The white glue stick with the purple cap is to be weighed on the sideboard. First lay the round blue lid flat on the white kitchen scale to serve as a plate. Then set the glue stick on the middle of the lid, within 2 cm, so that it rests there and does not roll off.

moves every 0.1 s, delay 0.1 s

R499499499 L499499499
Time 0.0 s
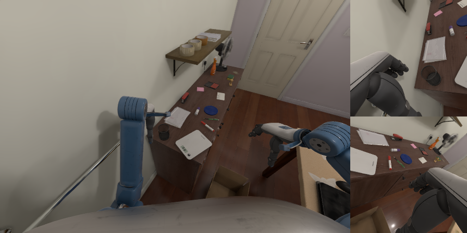C545 R607643337501600500491500600136t521485675i530648677m506649678r482650673l460647646e659614213 L467634363500600500509500400136t521515675i530352677m506351678r482350673l460353646e448663273

R498500504
R496501512500499500500
R493502524500497500500
R489504535501496500500
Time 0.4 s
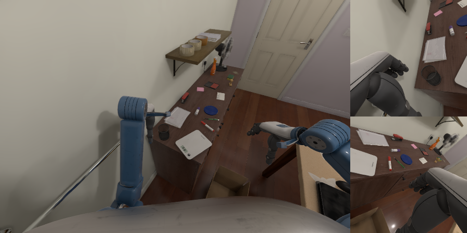C545 R606643341500600499490501599136t521484675i530648677m506649678r482650673l460647646e661613217 L467634363500600500509500400136t521515675i530352677m506351678r482350673l460353646e448663274

R488505541501495500500
R488504541501495500500
R488504538502496501500e510478543
R489503532502496501500e510474536
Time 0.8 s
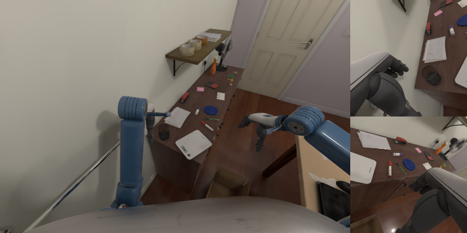C545 R601646359501600498483502599136t521484675i530648677m506649678r482650673l460647646e667604236 L467634363500600500509500400136t521515675i530352677m506351678r482350673l460353646e448663273

R491502527502496501500e506480530
R492502525502497501500e499496525
R492502526502498501500e491517523
R491503528502497501500e484531523
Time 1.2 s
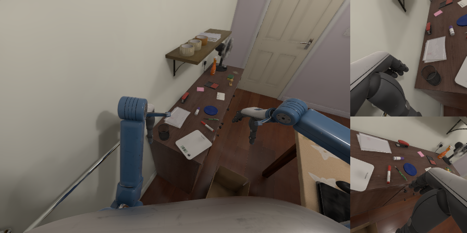C545 R598648373501600499477501597136t521484675i530648677m506649678r482650673l460647646e669598254 L467634363500600500509500400136t521515675i530352677m506351678r482350673l460353646e448663273

R490504530502496501500e477542524
R489503531502496501500e471546526
R487504536502496501500e470539532
R486505542502495500500e472528539
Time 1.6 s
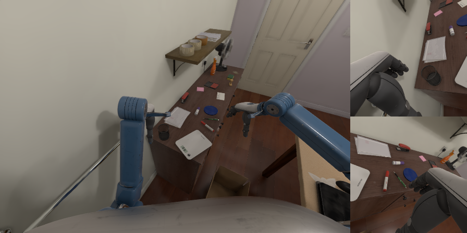C545 R595650385500600499472501596136t521484675i530648677m506649678r482650673l460647646e662611262 L467634363500600500509500400136t521515675i530352677m506351678r482350673l460353646e448663273

R485505547502494500500e472521543
R485505550502494500500
R485505551502494500500
R485506551502494500500
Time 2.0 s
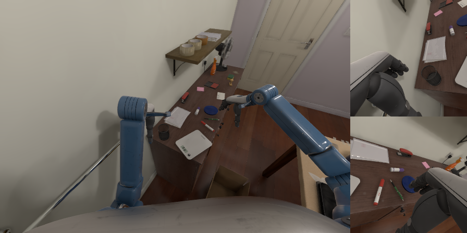C545 R589653406500600499464501593136t521484675i530648677m506649678r482650673l460647646e650620281 L467634363500600500509500400136t521515675i530352677m506351678r482350673l460353646e448663273

R485506551502494500500
R485506551503495500500
R485506551503495500500
R485506550503494500500e457502541
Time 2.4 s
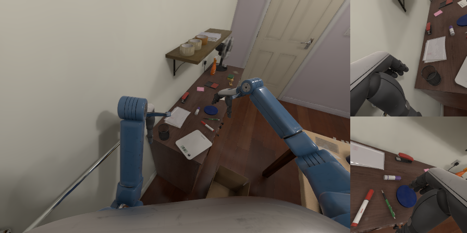C545 R583657431500600499454501589136t521484675i530648677m506649678r482650673l460647646e632622305 L467634362500600500509500400136t521515675i530352677m506351678r482350673l460353646e448663273

R485507550503494500500e455499541
R484511550503495500500
R487518544503495500500
R489526534503495499500
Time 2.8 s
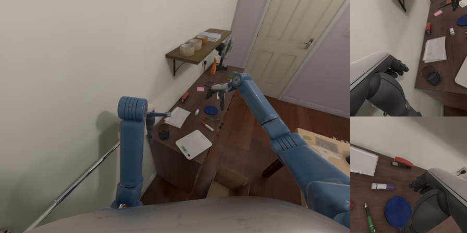C545 R577663452499600499446500584136t521484675i530649677m506649678r482650673l460647646e614618322 L467634362500600500509500400136t521515675i530352677m506351678r482350673l460353646e449663272

R493528520503496499500
R497523508
R500514501
R500505498502500500500
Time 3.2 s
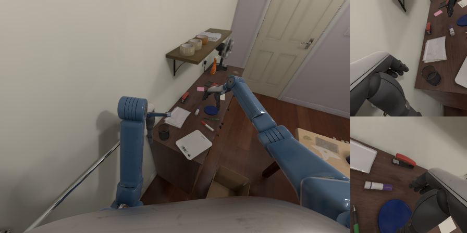C545 R576673458499600500443500582136t521484675i530649677m506649678r482650673l460647646e607617327 L467634362500600500509500400136t521515675i530352677m506351678r482350673l460353646e449663272

R499500498
hold
hold
hold
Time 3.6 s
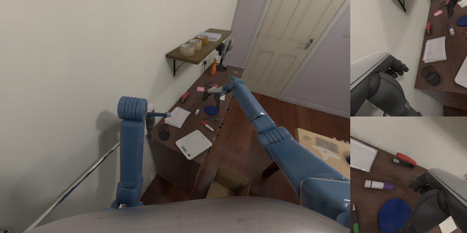C545 R576674458499600501443499582136t521484675i530649677m506649678r482650673l460647646e607618326 L467634362500600500509500400136t521515675i530352677m506351678r482350673l460353646e449663272

hold
R499497498
hold
R499497498
hold
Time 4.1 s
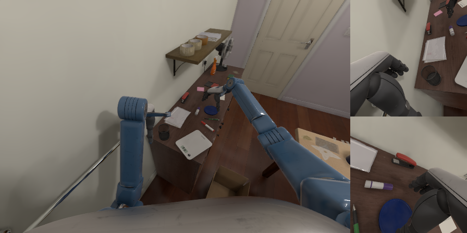C545 R575674458499600501443499582136t521484675i530649677m506649678r482650673l460647646e607619326 L467634362500600500509500400136t521515675i530352677m506351678r482350673l460353646e449663272

hold
R502504497
R503510495
R504517495
R503519496
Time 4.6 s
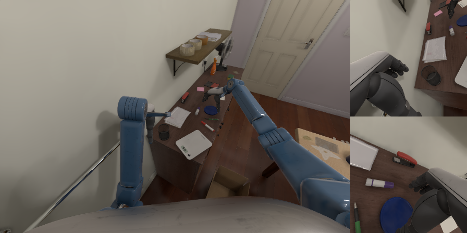C545 R576676457499600501443499582136t521484675i530649677m506649678r482650673l460647646e608620325 L467634362500600500509500400136t521515675i530352677m506351678r482350673l460353646e449663272

R501517496
R500513497
R499510498
R499508498
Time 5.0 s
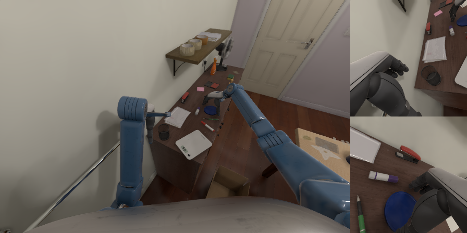C545 R578684456499600501443499582136t521484675i530649677m506649678r482650673l460647646e607622324 L467634362500600500509500400136t521515675i530352677m506351678r482350673l460353646e449663272

R499504499
hold
hold
R499502498t500502501i500499501m500498501r500498500l500499501
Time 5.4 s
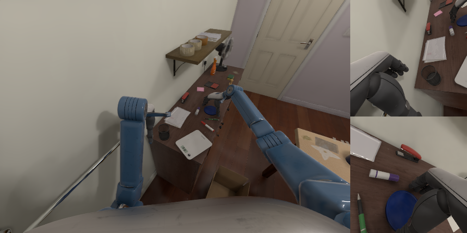C545 R578686457499600502443498582136t521484675i530649677m506648678r482650673l460647646e606623324 L467634362500600500509500400136t521515675i530352677m506351678r482350673l460353646e449663273

R499500498t500506501i500495501m500494500r500495500l500496502
Rt500509502i500492501m500491500r500492500l500494503
Rt500512501i500491500m500487500r500490500l500493504
Rt500513501i500496498m500487500r500489500
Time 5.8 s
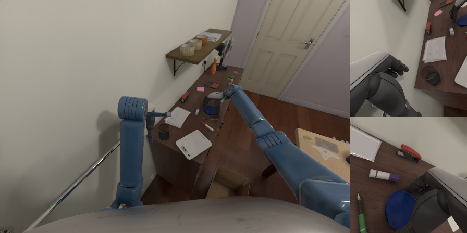C545 R578686456499600502443498582129t521489676i530638680m506641677r482641673l460641649e606622324 L467634362500600500509500400136t521515675i530352677m506351678r482350673l460353646e449663273

Rt500513501i500497498m500494501r500490500
Rt500508501i500499499m500494501r500495500l501496502
Rt500508501i500496500m500495501r500497500l500498501
Rt500505501i500498500m500499500l500497501
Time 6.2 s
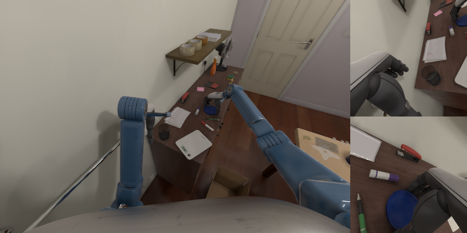C545 R578685456499600501443499582117t521496676i530635678m506635678r482632673l461637651e606622324 L467634362500600500509500400136t521515675i530352677m506351678r482350673l460353646e449663273

R499501498t500510501i500497500m500498500r500497500l500496502
Rt501514502i500496501m500497500
Rt501515501i500495501
Ri500494501m500496500l500498501
Rm500496500
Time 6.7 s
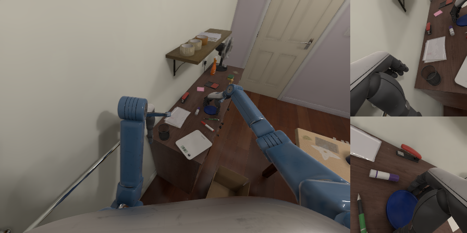C545 R578685456500600501443499582114t521499676i530634678m506634678r482630673l461632653e606622324 L467634362500600500509500400136t521515675i530352677m506351678r482350673l460353646e449663273

Ri500493501m500495500r500499500
hold
R499500499
R499495499
R498488498
R498475496
R496464492500498500500
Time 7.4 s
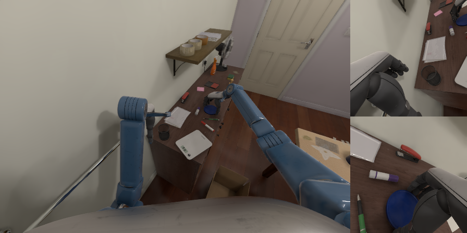C545 R577684456499600501443499582113t522500676i530634678m506634678r482629673l460631654e607622323 L467634362500600500509500400136t521515675i530352677m506351678r482350673l460353646e449663272

R491460482500496500500
R485463470500494500500
R481477459499492500500
R478491453499491501500
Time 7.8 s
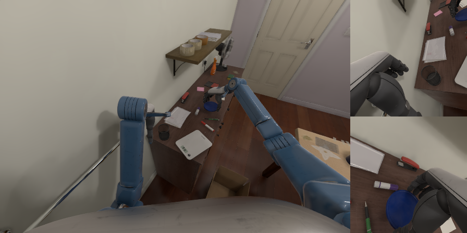C545 R573667447500600502437498578113t522500676i530634678m506634678r482629673l460631654e616623317 L467634362500600500509500400136t521515675i530352677m506351678r482350673l460353646e449663272

R476500451498491501500
R475502451498491501500
R475503451498491500500
R476503450498491500500
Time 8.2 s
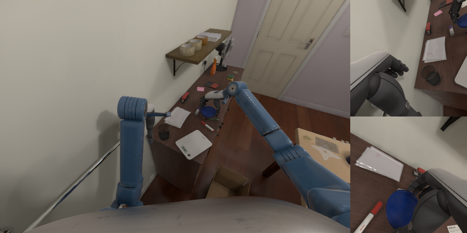C545 R562667426500600503428498569113t522500676i530634678m506634678r482629673l460631654e623630305 L467634362500600500509500400136t521515675i530352677m506351678r482350673l460353646e449663273

R476503451498491501500
R475503451498491501500
R476503450498491501500
R476503450498492500500
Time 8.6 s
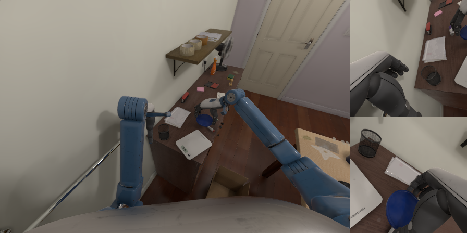C545 R553668408499600502420498560113t522500676i530634678m506634678r482629673l460631654e627633297 L467634362500600500509500400136t521515675i530352677m506351678r482350673l460353646e449663273

R475503451498492500500
R476503452499491500500
R477503454499491501500
R479503458498493501500
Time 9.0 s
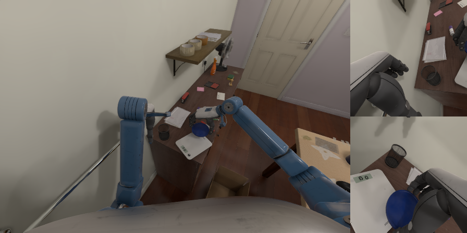C545 R543670388500600502413499550113t522500676i530634678m506634678r482629673l460631654e631636288 L467634363500600500509500400136t521515675i530352677m506351678r482350673l460353646e449663273

R484502467498495500500
R489501478499497500500
R494500489
hold
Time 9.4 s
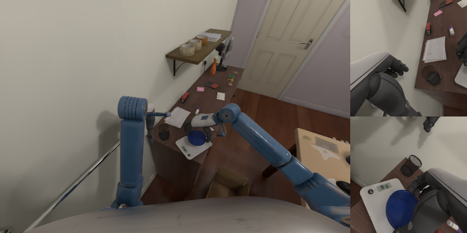C545 R536671374499600502410499543113t522500676i530634678m506634678r482629673l460631654e633637283 L467634363500600500509500400136t521515675i530352677m506351678r482350673l460353646e449663273

hold
R499499499499499500500t499512501
hold
hold
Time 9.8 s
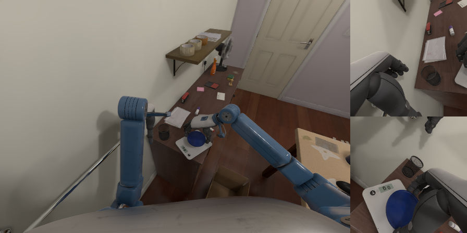C545 R535671373499600501409499542113t521500676i530634678m506634678r482629673l460631654e633637283 L467634363500600500509500400136t521515675i530352677m506351678r482350673l460353646e449663273

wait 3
R499499499
hold
hold
R499506500
R499513500
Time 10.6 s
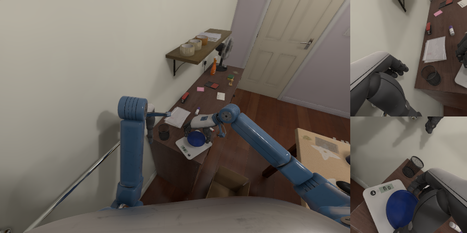C545 R535671373499600500409499542113t520500676i530634678m506634678r482629673l460631654e633637283 L467634363500600500509500400136t521515675i530352677m506351678r482350673l460353646e449663273

R499518500t501512501i499493500
R499518501
R499515501
R499511500
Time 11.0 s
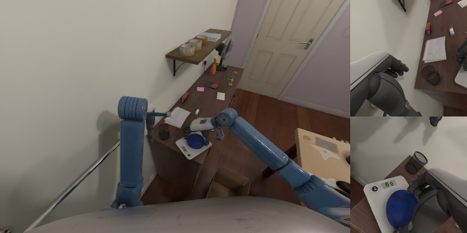C545 R535680374499600500409499542113t521500676i530634678m506634678r482629673l460631654e632639281 L467634363500600500509500400136t521515675i530352677m506351678r482350673l460353646e449663273

R499506499
hold
hold
R499500499t501509501i499495501m501496500
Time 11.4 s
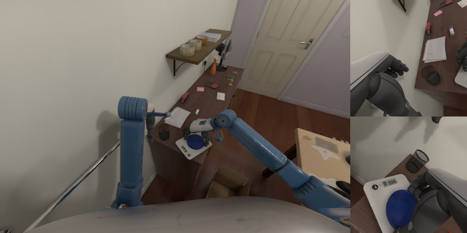C545 R535681374499600500409499542113t521500676i530634678m506634678r482629673l460631654e631640281 L467634363500600500509500400136t521515675i530352677m506351678r482350673l460353646e449663273

Rt500503500i500498500m500499500
R500499498t500499500i500501500m500501500
Rr500501500l500501500
Rt500499500i500501500m500501500r500502500
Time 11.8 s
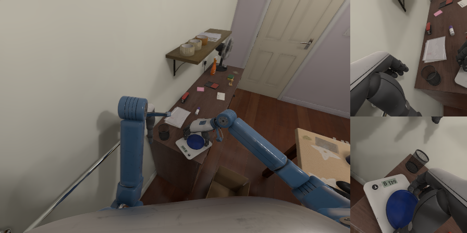C545 R535681374499600500409499542116t521498676i530635677m506635678r482629673l460631654e631640281 L467634363500600500509500400136t521515675i530352677m506351678r482350673l460353646e449663273

R499497499i500501500m500501500l500502499
R499493499t500497500i500503500m500503500r500504500l500505498
R499487499t500494500i500506500m500506500r500509500l499509496
R499485499t500492500i500508500m500509500r500512500l499513494
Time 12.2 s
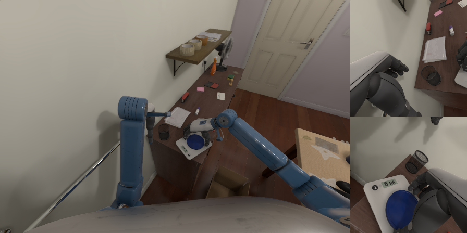C545 R535679374499600500409499542120t521496676i530637677m506637678r482632673l461632653e632639281 L467634363500600500509500400136t521515675i530352677m506351678r482350673l460353646e449663273

R499486499t500491499i500505501m500510500r500514500l499513494
R499491499r500510500l500509496
R500495500i500503499l500507496
Ri500503499l500503498
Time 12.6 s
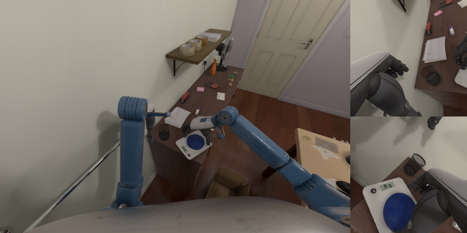C545 R535675374499600500409499542136t521486675i530645678m506648678r482648673l460644648e632638282 L467634363500600500509500400136t521515675i530352677m506351678r482350673l460353646e449663273

hold
hold
Rl500500501
hold
R499495499t501509501i500494501m500496500r500497500l500498501
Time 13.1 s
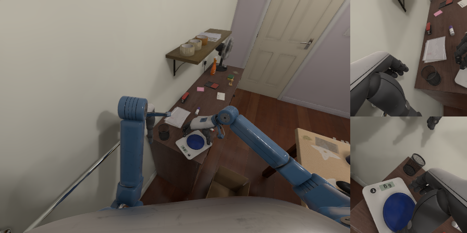C545 R535675374499600500409499542136t521486675i530648677m506648678r482649673l460647646e632638283 L467634363500600500509500400136t521515675i530352677m506351678r482350673l460353646e449663273

R499488499t501512501i500490501m500492500r500494500l500496502
R500480505t500514501i500489500m500490500r500491500l500495503
R502474515t500512500i500490499m500489500r500490500l500496502
R504475529t500511500i500490500m500489500r500489500l500495503
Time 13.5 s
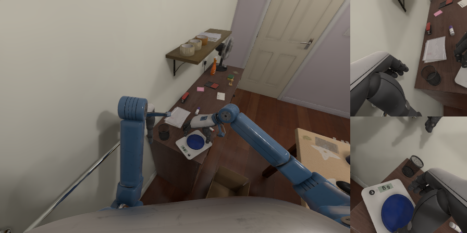C545 R535671375499600501409499542120t522498676i530638678m506641678r482643673l461640650e633637285 L467634363500600500509500400136t521515675i530352677m506351678r482350673l460353646e449663273

R506483540t500511500i500490500m500489500r500489500l500492503
R506491547t500511500i500490500m500489500r500489500l500491504
R507496549t500511500i500489500m500489500r500489500l500492503
R507498549t500511500i500489500m500489500r500489500l499493501
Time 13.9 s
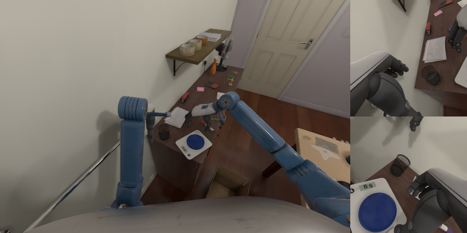C545 R538663391499600500409499542093t522511676i530625678m506627678r482628673l462629654e628633297 L467634363500600500509500400136t521515675i530352677m506351678r482350673l460353646e449663273

R508499548t500510500i500489500m500489500r500489500l500491500
R507499548t500509500i500489500m500489500r500489500l500490499
R507499549t500501500i500495500m500489500r500489500l500491499
R507499549t500501500i500495500m500495500r500495500l500495500
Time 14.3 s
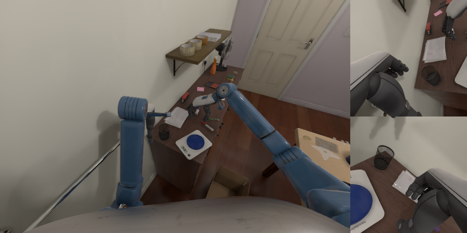C545 R542663415498600499409499542064t522525676i530609678m506611678r482613673l461616655e617627313 L467634362500600500509500400136t521515675i530352677m506351678r482350673l460353646e449663273

R508499549t500501500i500497500m500496500r500495500l500495500
R508501549l500496500
R507503549t500499500i501500500m499500500
R506508544t500503500i500498500m500499500
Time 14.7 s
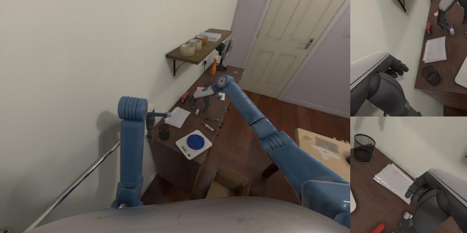C545 R546664437498600498409499542058t522526676i530606678m506605678r482606673l461610655e605618327 L467634362500600500509500400136t521515675i530352677m506351678r482350673l460353646e449663273

R505515537503501499500t500501500i500499500
R504520525i499500500m501500500
R502519511t500505500i500498500m500499500
R501514501t500501500i500501500m500500501
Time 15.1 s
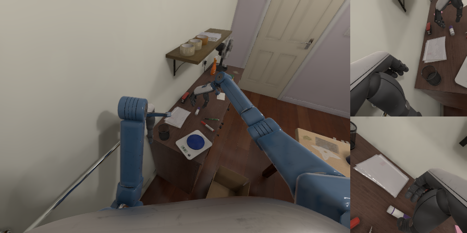C545 R548671451498600499409499542057t522527676i529605678m506605678r482606673l461609655e595613335 L467634362500600500509500400136t521515675i530352677m506351678r482350673l460353646e449663272

R500506498
Ri500501500
Rm500500499
hold
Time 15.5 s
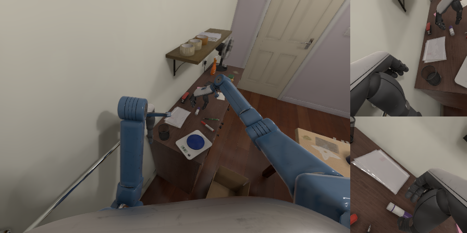C545 R549674451499600500409499542056t522528676i530605678m506605679r482606673l461609655e595614334 L467634362500600500509500400136t521515675i530352677m506351678r482350673l460353646e449663272

R498503499t500503500i500497500m500495499r500496500l500496500
R498510499500499500500t500504500i500496500r500495500l500494500
R498517498t500504500i500496500r500495500l500494500
R499521498t500504500i500496500m500497500r500496500l500496500
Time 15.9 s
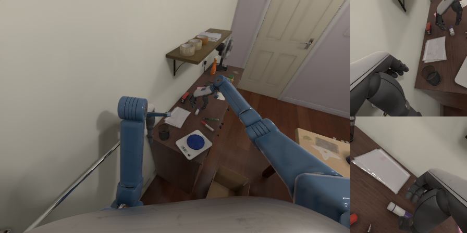C545 R548676451499600500409499542051t522530676i530603678m506601677r482603673l461606655e594615334 L467634362500600500509500400136t521515675i530352677m506351678r482350673l460353646e449663272

R499520498t500503500i500496500
R499515498i500499500m500500501
R499508498501499500500t499500500m500500501
R499503498t499501500i501500500
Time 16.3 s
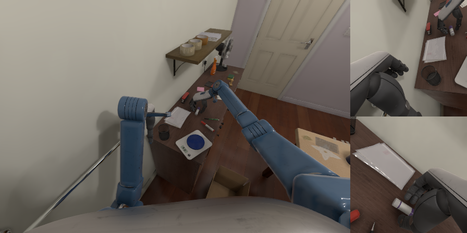C545 R548685451498600500409499541044t522534676i530598678m506599678r483599673l461602655e592616334 L467634362500600500509500400136t521515675i530352677m506351678r482350673l460353646e449663272

Rt500505499i500497499m500499499
Rt500509499i500495500m500498499
Rt500511498i499495499m500497499
Rt500508499i500497500m500498500r500495500l500495500
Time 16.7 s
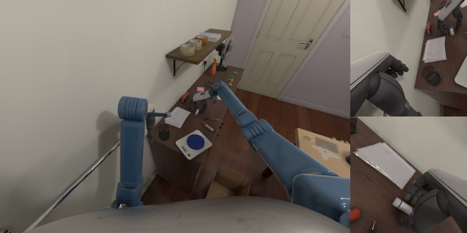C545 R548685451499600500409499541041t522535676i530596677m506598677r483599673l461602655e591616335 L467634362500600500509500400136t521515675i530352677m506351678r482350673l460353646e449663273

R498501498t500509498i500496499m500497499r500493500l500493500
R498500498 L499499499
Rt500507499i500497500m500497500l500497500
Ri500498500r500498500l500498500
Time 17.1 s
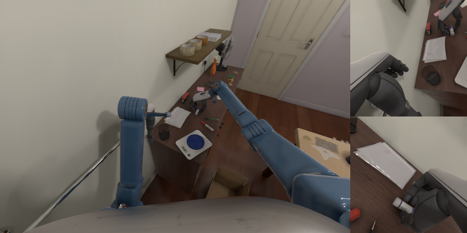C545 R548685451499600500409499541027t522545674i530592677m506595677r483593673l461596655e591616334 L467634362500600500509500400136t521515675i530352677m506351678r482350673l460353646e449663273

R499499498i500498500m500498500l500498500
Rt500504500i500497500m500497500r500497500l500497500
Ri500497500
R499499499t500504499i500496499m500497500r500497500l500498500
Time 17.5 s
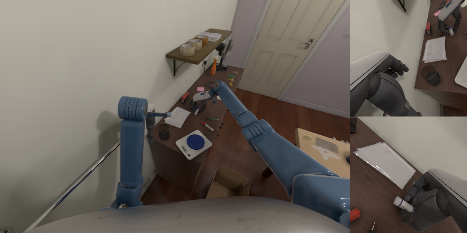C545 R548685451499600501409499541021t522548675i530590677m506591677r483590673l461592655e591616334 L467634362500600500509500400136t521515675i530352677m506351678r482350673l460353646e449663273

Rt500505499i500495499m500497500r500497500l500497500
Rt500506499
R499499498r500498499
Rt500507498r500498499l500499500
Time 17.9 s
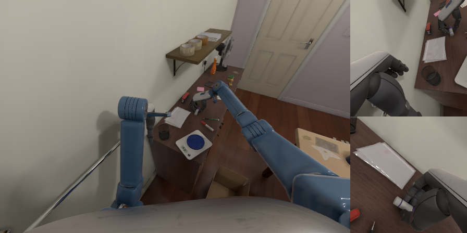C545 R548685451499600501409498541019t522548675i530588677m506589677r483588673l461590655e591616334 L467634362500600500509500400136t521515675i530352677m506351678r482350673l460353646e449663273

Ri500495499m500498499l500498500
Rt500507498r500499500
R499496498
R499491498m500498500
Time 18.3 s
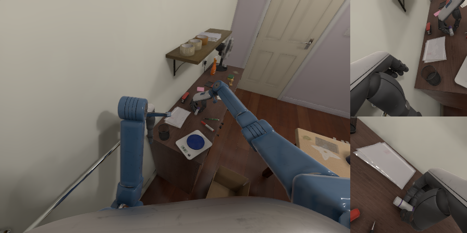C545 R548685451499600501409498541019t522548675i530588677m506589677r482587673l460588655e591616334 L467634362500600500509500400136t521515675i530352677m506351678r482350673l460353646e449663272

R499481497
R498471495t500508498
R497465486
R496465473i499495499m500498499r500498499
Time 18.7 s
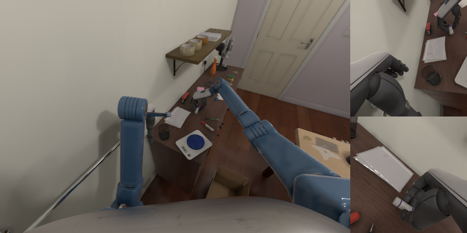C545 R548678450499600501409498541018t522549675i530588677m506588677r482587673l461587655e594616333 L467634362500600500509500400136t521515675i530352677m506351678r482350673l460353646e449663272

R494473460i499494499
R492485452499501500500l500499500
R491496448t501508498r500499500
R491501448m500498500e524517471
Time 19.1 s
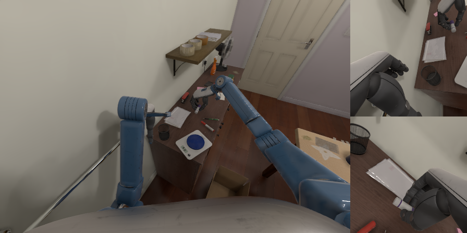C545 R545667433499600502409499542018t522549675i529588678m506588677r482586672l460587655e610626319 L467634362500600500509500400136t521515675i530352677m506351678r482350673l460353646e449663273

R491502448
R491502447
R491503447
R491503448
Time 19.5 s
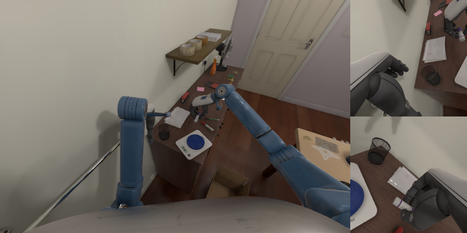C545 R541668411499600502409498542018t522549675i529588678m506588678r482586673l460586655e621632304 L467634362500600500509500400136t521515675i530352677m506351678r482350673l460353646e449663273

R491502448
R491502447
R491502449498500500500t500509498i500493498m500497499l501499500
R492502453
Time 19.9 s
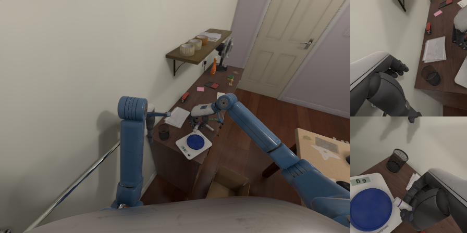C545 R537669391499600502409498542017t522549675i529588678m506588678r482586673l460586655e627635294 L467634362500600500509500400136t521515675i530352677m506351678r482350673l460353646e449663273

R494502462
R495501472
R496500483
hold
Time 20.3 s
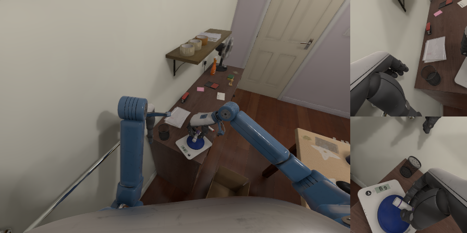C545 R534670375499600502409499542017t522549676i530587678m506587678r482586672l461585655e633636285 L467634363500600500509500400136t521515675i530352677m506351678r482350673l460353646e449663273

R500499499499501500500
hold
hold
R499505499
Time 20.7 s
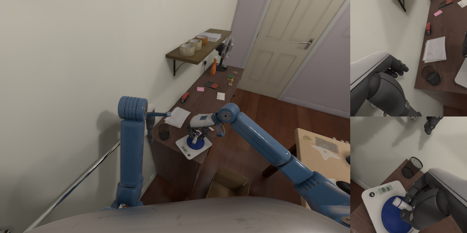C545 R534670373499600501410499543017t522549676i530587678m506587678r482586672l461585655e633636284 L467634363500600500509500400136t521515675i530352677m506351678r482350673l460353646e449663273

R499511499
R499515499
R500515499t500510497i500492498m500497499r500500501l500499500
R500514499
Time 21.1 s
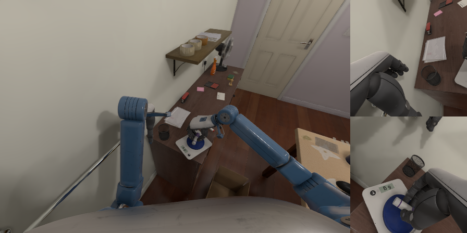C545 R534674373499600500410499543017t522549676i530587678m506587678r482586673l461585655e633637283 L467634363500600500509500400136t521515675i530352677m506351678r482350673l460353646e449663273

R499510499
Rr500498499
R499503498
hold
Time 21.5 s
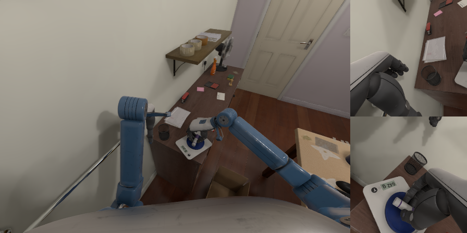C545 R534678374499600501410499543017t521549676i530587678m506587678r482586673l461584655e632639282 L467634363500600500509500400136t521515675i530352677m506351678r482350673l460353646e449663273

hold
R499501498t501505499i500497499m500499500r500499500
R499499498t500501500i500500501m500500501r500500501
Rt500499500i500501500m500501500r500501500l500501500
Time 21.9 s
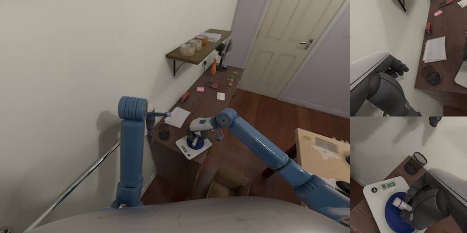C545 R534678374499600501410499543018t521548676i530587678m506587678r482586673l461584655e632638282 L467634363500600500509500400136t521515675i530352677m506351678r482350673l460353646e449663273

hold
Rt500499499i500501499m500501499r500502499l500502500
R499498499t500499500i500502500m500502500l500502500
R500493499t500495500i500506500m500505500r500505500l500506500
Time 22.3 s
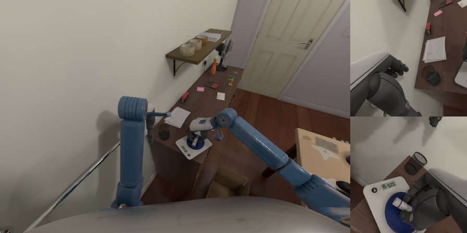C545 R534678373499600501410499543020t521547676i530588678m506588678r482587673l461585655e632638282 L467634363500600500509500400136t521515675i530352677m506351678r482350673l460353646e449663273

R500486499t500490501i500509500m500508500r500510500l500512500
R499475499t500487501i500510500m500511500r500513500l500516500e499497507
R499466499t500487501i500511500m500511500r500513500l500515500
R500461499t500488500i500511500m500511500r500511500l500514500
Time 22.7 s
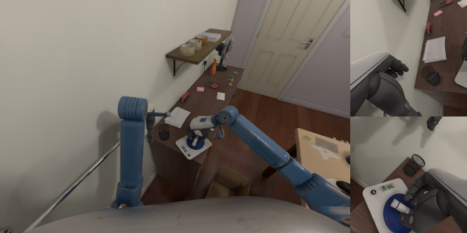C545 R534671373499600501410499543042t521536676i530599678m506599678r482599673l461600655e633637284 L467634363500600500509500400136t521515675i530352677m506351678r482350673l460353646e449663273

R500461499t500488500i500511500m500511500r500511500l500511500
R499468499t500488500i500511500m500511500r500511500l500512500
R499477499t500488500i500511500m500511500r500511500
R499488499t500491500i500509500m500509500r500509500l500508500
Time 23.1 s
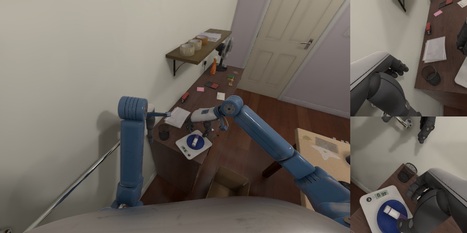C545 R534657373499600501410499543067t521523677i530611678m505611678r482612673l461614655e634633289 L467634363500600500509500400136t521515675i530352677m506351678r482350673l460353646e449663273

Rl500506500
Rl500504500
hold
hold
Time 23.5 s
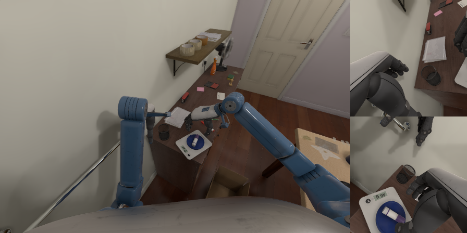C545 R534654373499600501410499543084t521514677i530620678m505620678r482620673l461623655e634632290 L467634363500600500509500400136t521515675i530352677m506351678r482350673l460353646e449663273

hold
hold
hold
hold
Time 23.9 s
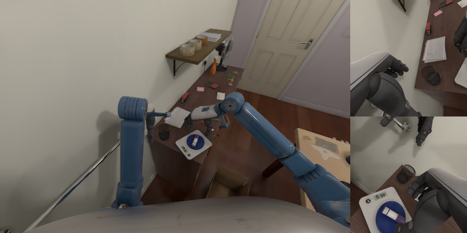C545 R534654373499600501410499543085t521514677i530620678m505620678r482620673l461623655e634632290 L467634363500600500509500400136t521515675i530352677m506351678r482350673l460353646e449663273

hold
hold
hold
hold
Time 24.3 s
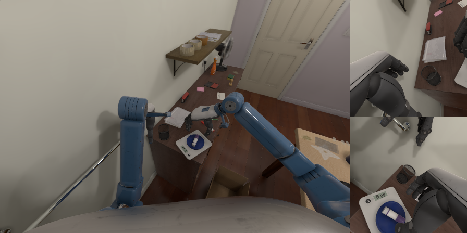C545 R534654373499600501410499543085t521514677i530620678m505620678r482620673l461623655e634632290 L467634363500600500509500400136t521515675i530352677m506351678r482350673l460353646e449663273

done
